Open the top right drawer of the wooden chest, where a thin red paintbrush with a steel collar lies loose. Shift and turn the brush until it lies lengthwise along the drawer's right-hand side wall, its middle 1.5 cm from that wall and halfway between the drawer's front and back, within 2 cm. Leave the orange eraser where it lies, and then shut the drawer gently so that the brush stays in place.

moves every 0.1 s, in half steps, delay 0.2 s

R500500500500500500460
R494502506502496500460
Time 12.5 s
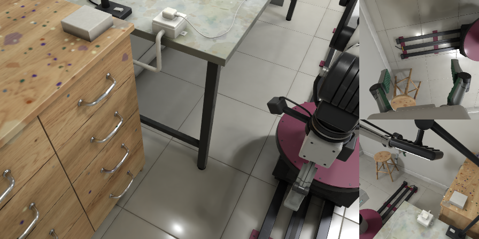C550 R563641328500600500548500588126e625510408

R481502515506492502460
R460506532510484503460
R437508549516474505460
R418510564520466505460
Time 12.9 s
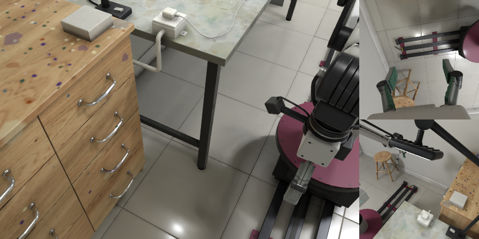C550 R561642329499600502546499589094e625510408

R406512573524460507461
R402512577526458507500
R399512579528458508500
R399512579528458508500
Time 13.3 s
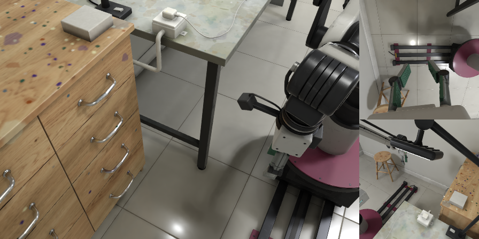C550 R549643338495599511529491595036e620513408

R399512579528458508500
R399512579528458510500
R397512578528458510500
R397512578528456510500
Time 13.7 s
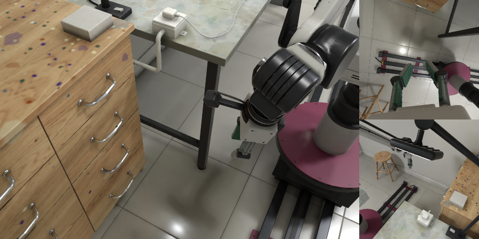C550 R533645351487596523507477597034e614516408

R397512578528456508500
R397512578528456508500
R397512578526458507500
R397512578526458509500
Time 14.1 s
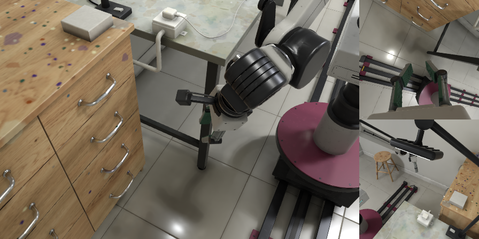C550 R518647362478592532489465593034e608520409

R397512578526458509500
R398512576528456510500
R398510576528456510500
R396510576528456510500
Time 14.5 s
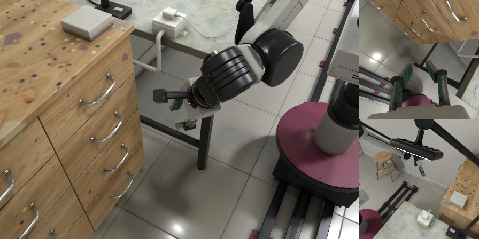C550 R500649376465585538468451581034e602524411

R398510576528456510500
R398512576526458509500
R398512576526458509500
R398512576526458507500
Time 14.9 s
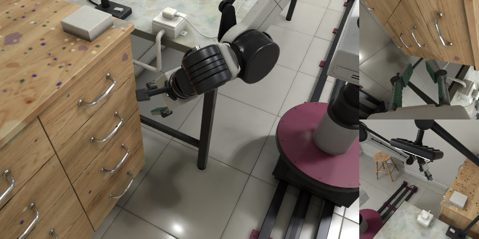C550 R483651388452578540453438563034e595527414

R396516576526458507500
R398528570522464507500
R400548565516474507500
R415558553
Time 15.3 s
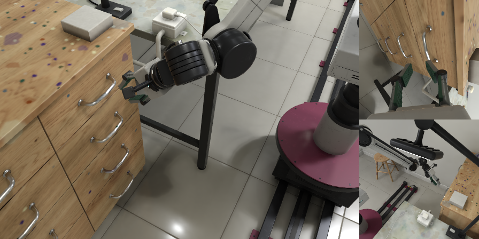C550 R467653400440570538443429541034e588532419

R432558540
R450546529
R463536520
R475526515
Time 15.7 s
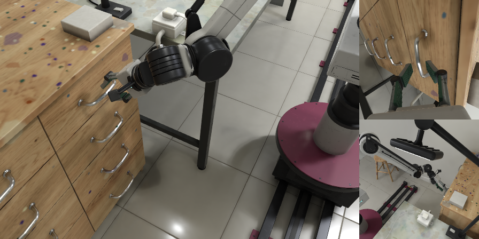C550 R454662408435567537442426533034e580541422

hold
hold
R498502502500500500466
hold
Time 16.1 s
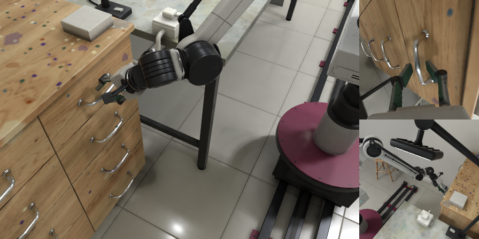C550 R450666410435567536442426533034e576546423

hold
hold
R498500500
hold
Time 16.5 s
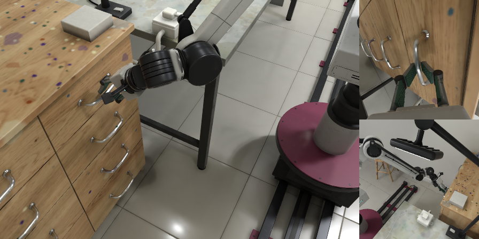C550 R450666410435567536442426533011e576547423

hold
hold
R508498494
R523498487
R545498474
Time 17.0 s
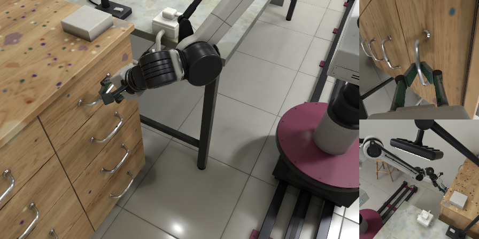C550 R450666410435567536441426533007e576547423

R572498460
R597498445
R614498436
R624498431
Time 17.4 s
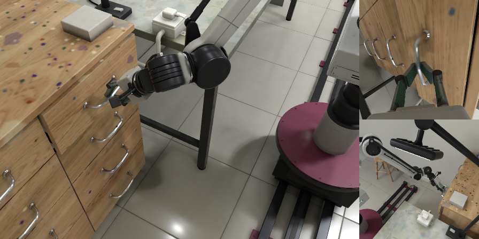C550 R456666407435566536442425532007e577545422

R628498427
R628498427
R628498427
R628498427
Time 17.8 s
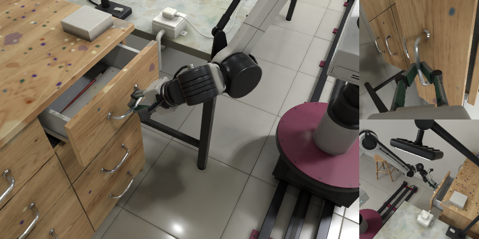C550 R474666397435566537442425532007e584539415

R630498425
R630498425
R628498427
R620498431
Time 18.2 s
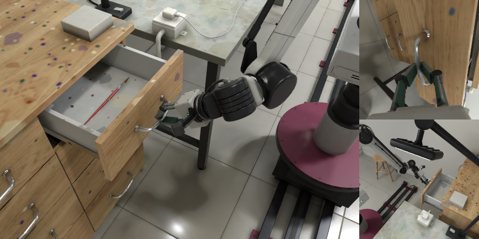C550 R493666386435566537442425532007e593535408

R608498438
R587498449
R564498462
R541498474
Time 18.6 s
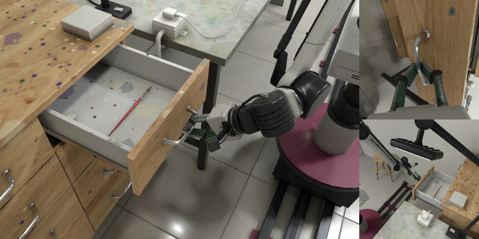C550 R510666377435566537442425532007e601532401

R525498483498498500527
R513498491
R506498494
R500498500
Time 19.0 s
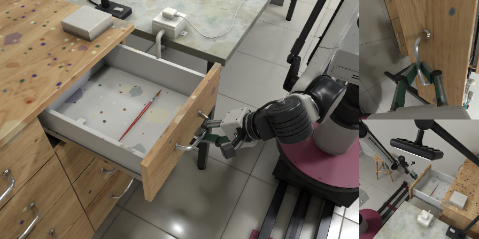C550 R518666373435567536442425532011e605531398

hold
hold
hold
hold
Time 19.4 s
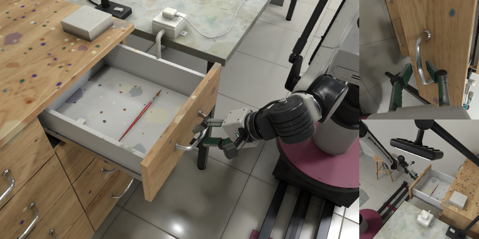C550 R518666372435567536442426532034e605530398

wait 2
R504486498498500494500
R508466494495500488500
R512434495489500479500
R512408499484502471500
R504386504480502467500
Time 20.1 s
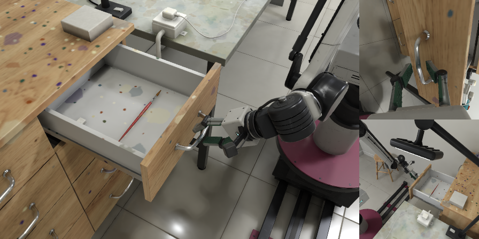C550 R518664372436569535440427533034e606528399

R491376514478500463500
R464390532478500463500
R439414551476500461500
R414448567478500463500
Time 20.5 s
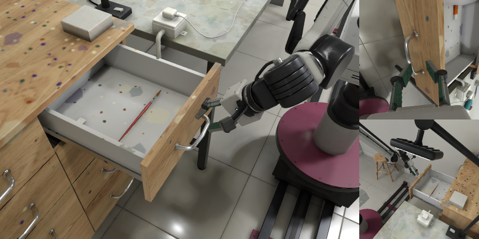C550 R519648372450581529429442540034e614514412

R398474576480500467500
R391492580482500469500
R387500582482500471500
R387502582482500471500
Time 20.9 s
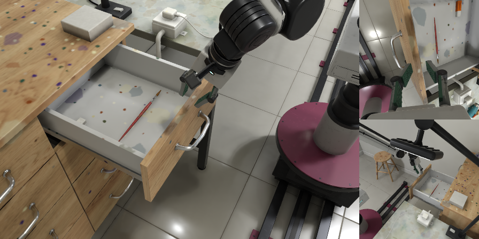C550 R508637381468593519419463546034e612509425

R389508582482500471500
R398530576482500471500
R410560567483500473500
R435594548487500479500
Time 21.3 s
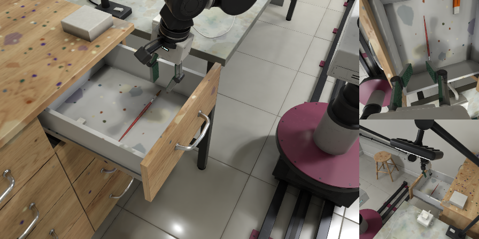C550 R490637394484598509414482548034e599515431

R460618530491500485500
R483628513
R494626504496500496500
R500604502
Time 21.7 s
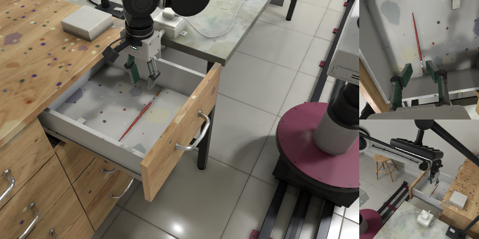C550 R478649403498600501413497549034e584529435

R500580500
R502548500
hold
hold
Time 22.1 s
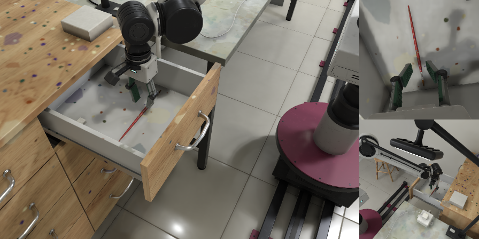C550 R477667403500600500413500549034e577539434

hold
hold
R500510500
R500518500500498500500
R500526500
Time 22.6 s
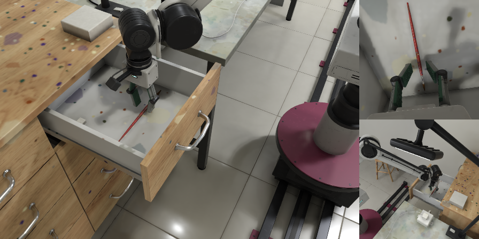C550 R477670403500600500413500549034e576540433

R500528500
R500524500
R500518500
hold
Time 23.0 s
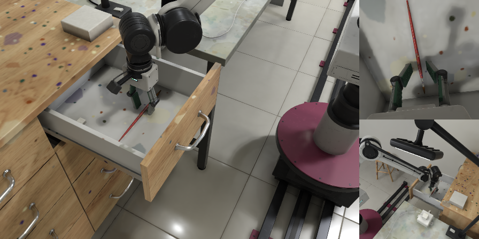C550 R477673403500600500413500549034e575542433

hold
R500504500500500500466
hold
hold
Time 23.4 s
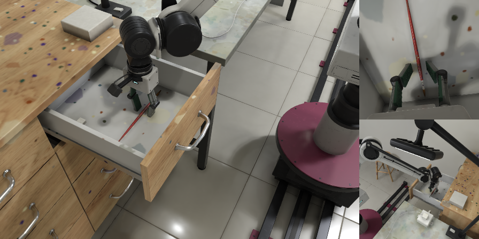C550 R477675403500600500413500549034e574544433

R498504502
hold
hold
hold
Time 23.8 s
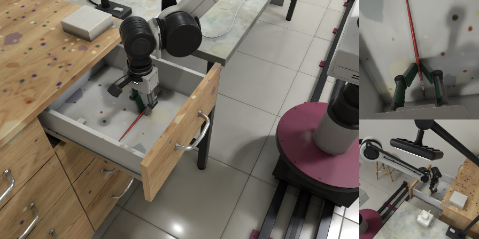C550 R477676403500600500413500549009e574544433

hold
R500496500
R500482500
R500468500
R500458500
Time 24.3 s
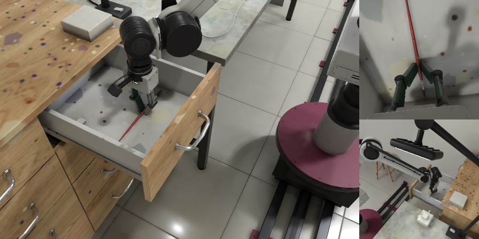C550 R477675403500600500413500549009e574544433

R500464500
R500476500
hold
hold
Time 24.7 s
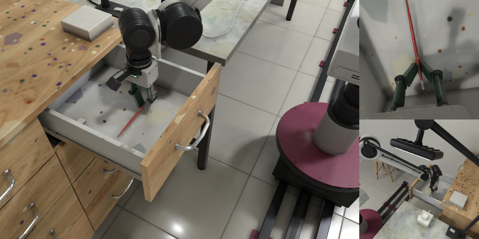C550 R477670403500600500413500549009e576540433

hold
hold
R500500502502506500500
R498500502504514502500
R498498504506526506500
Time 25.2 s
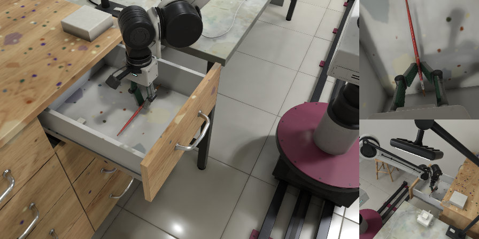C550 R477669403500600500413500549009e576540433

R498498504508534508500
R498496506507542510500
R498496508509546511500
R497498510511548511500
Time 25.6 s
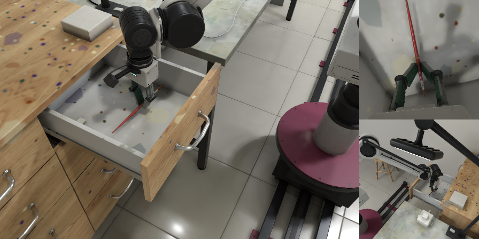C550 R477669404497600503420496560009e577539433

R497498512511548511500
R499498514513548511500
R499498518514550509500
R501500520514550509500
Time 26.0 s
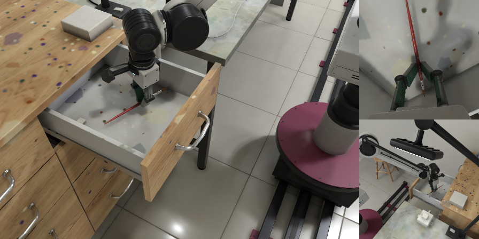C550 R477668405493599509436489576009e578538432

R501500520514550507500
R503500522516548507500
R503500524516548505500
R505502526516548503500
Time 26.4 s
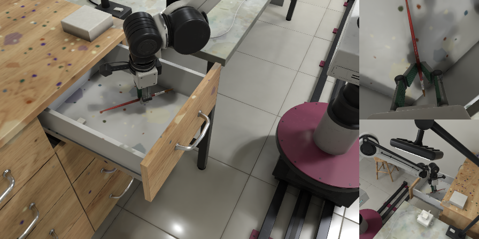C550 R477668408492598518460480590009e578539430

R504502528516550503500
R506504530516550501500
R506504532516550501500
R506504536516550499500
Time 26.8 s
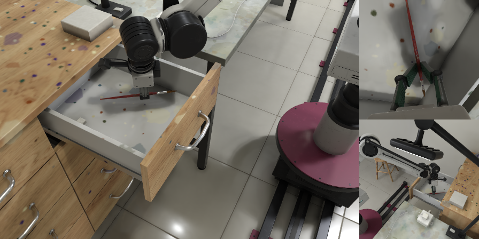C550 R477668412496596528486472595009e577541429

R508506538516548499500
R508508540516548497500
R510510543514548497500
R510510545514548495500
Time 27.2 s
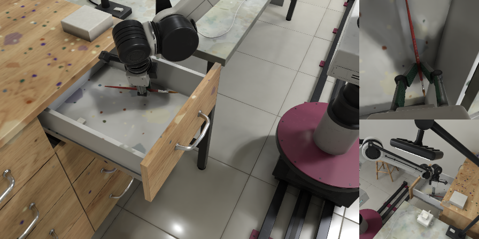C550 R478669418506593537515463592009e574545429

R510512545512546495500
R510518539510536495500
R510524531508524496500
R507522520504514498500
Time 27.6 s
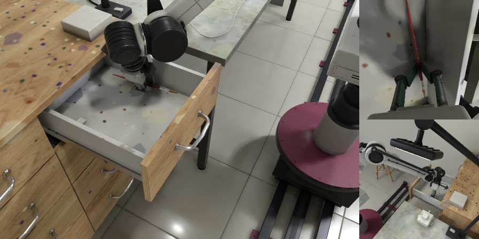C550 R480671425518590540537456582009e571551431

R503516510
R502508504
R502504500500500500510
R500502500500500500509
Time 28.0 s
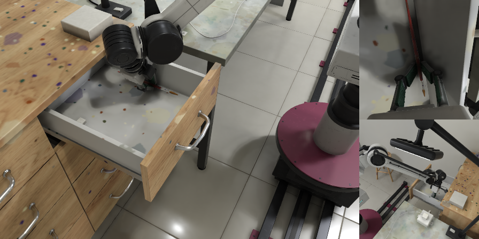C550 R481674429523588541543453577009e568555432

hold
hold
R500500500
R498496498
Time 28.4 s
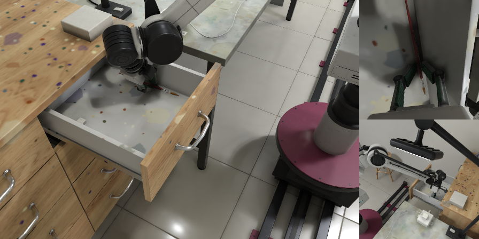C550 R481674429523588541543453577017e568555433

R496488496
R495476490
R493466486
R491464483
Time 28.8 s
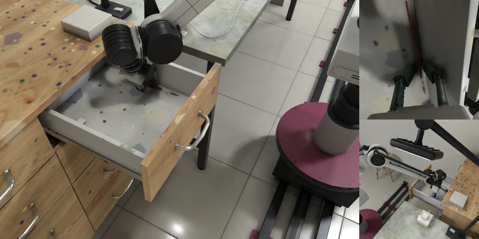C550 R481673428523588541543453577018e568555432

R491468485
R495478490
hold
hold
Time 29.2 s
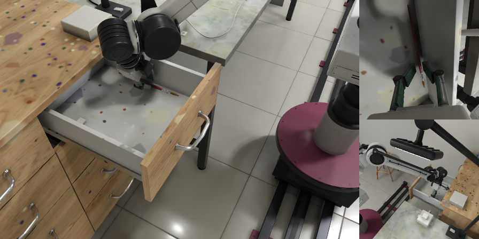C550 R479668426523588541543453577018e569553432

hold
hold
R500486492498500504500
R503468482497500510500
R508440466493498518500
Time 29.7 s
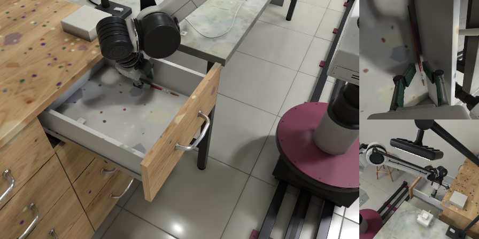C550 R479667425523588541543453577018e570553432

R513418455491498526500
R517398441488496531500
R524388431486496535500
R537392420486494539500
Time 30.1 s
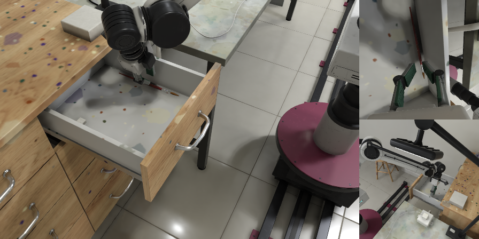C550 R480660421516591538546459579018e574544431

R551406409488494541500
R568430400492492544500
R580452394496492542500
R590474393498492542500
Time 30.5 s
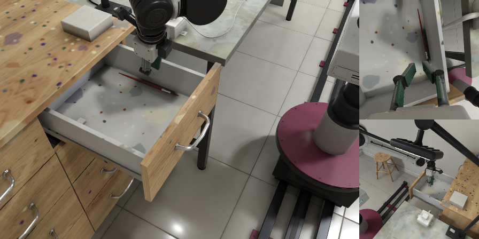C550 R486641407493595531551477583018e589525430

R596488393500492540500
R598496393500492538500
R598500395500492536500
R592520401500494534500
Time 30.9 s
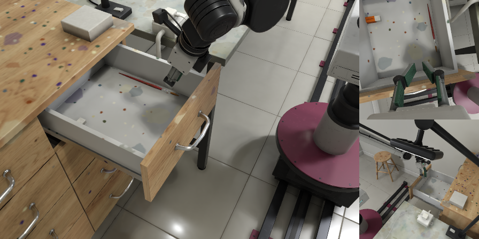C550 R498637393473592529551488585018e605513426

R581544414500494530500
R553578441501496520500
R526596471
R494584498
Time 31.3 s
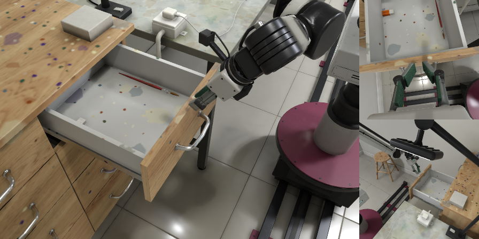C550 R515640375452583528549499587018e615510419

R471558514
R457528526
R446512531
R430504540
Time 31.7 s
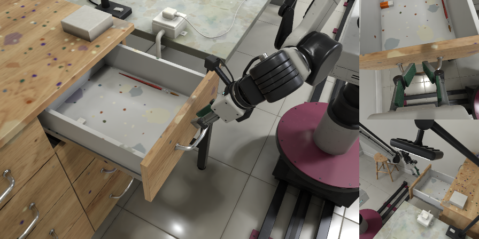C550 R515652374450582528548500587018e610517412

R407502553
R388502562
R382502568
R378502569500500502500
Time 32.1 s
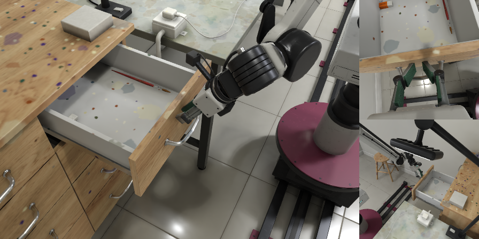C550 R504653380450582528548499588018e605519414

R378502569
R376502571
R376502571
R376502571
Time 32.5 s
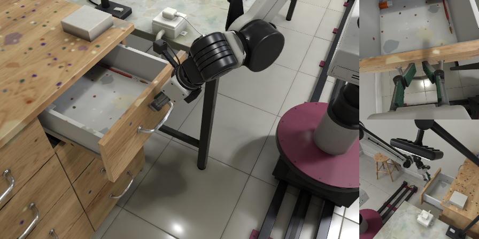C550 R485653390450582528548500588018e597523419

R378500569
R382500568
R388500564
R401500559
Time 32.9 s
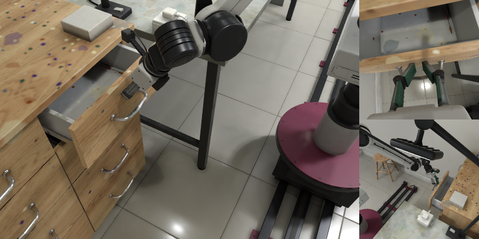C550 R467653400450582528549500587018e588529424

R413500551
R430500540
R444500533
R459500524
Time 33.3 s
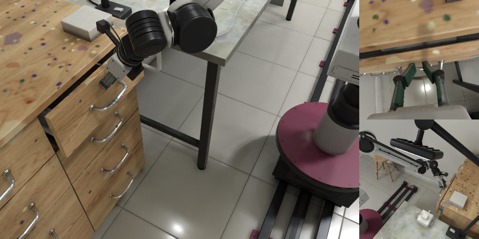C550 R452653409450582528548500587018e581536428

R467500520
R473500517
R477500515
hold
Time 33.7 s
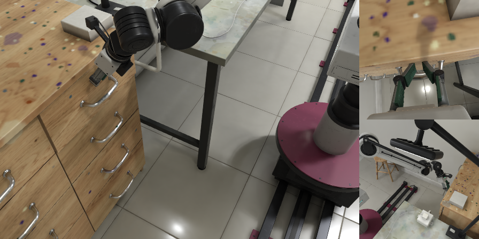C550 R446653412450582528548500587018e578539430

hold
hold
R506496498
R525490487500500502540
R554470471500500502540
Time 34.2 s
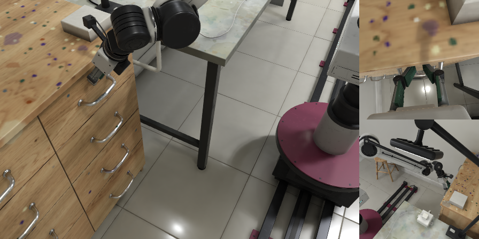C550 R445653413450582528548500587018e577540430

R581450452500500500540
R595436443500500500538
R597434445
R585442453
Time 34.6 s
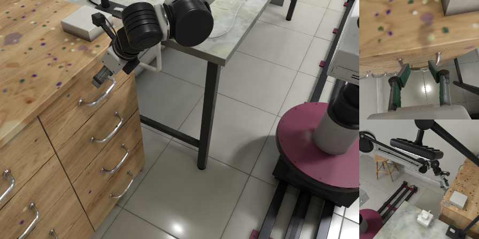C550 R453648408450582528548500588052e581535429

R566454464
R539472478
hold
hold
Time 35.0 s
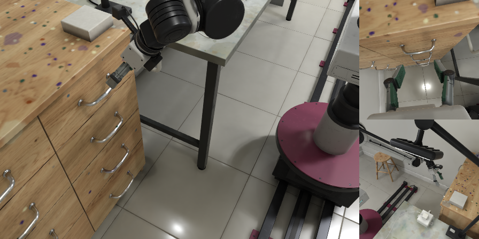C550 R466639401450582527548500588069e592524427

hold
hold
hold
hold
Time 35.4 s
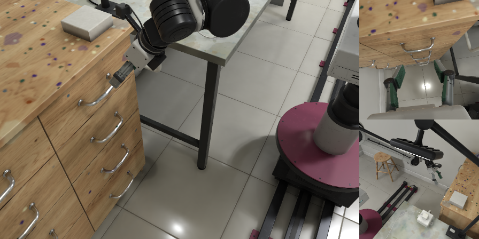C550 R467638400450582528549500587069e594522427

hold
hold
hold
hold
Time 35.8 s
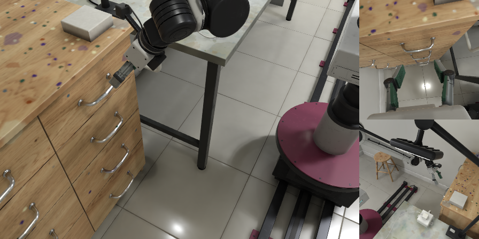C550 R467638400450582528549500587069e594522427

hold
hold
hold
hold
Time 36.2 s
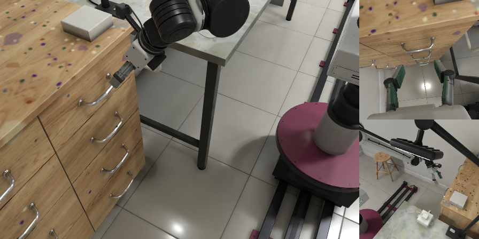C550 R467638400450582528549500587069e594522427

done
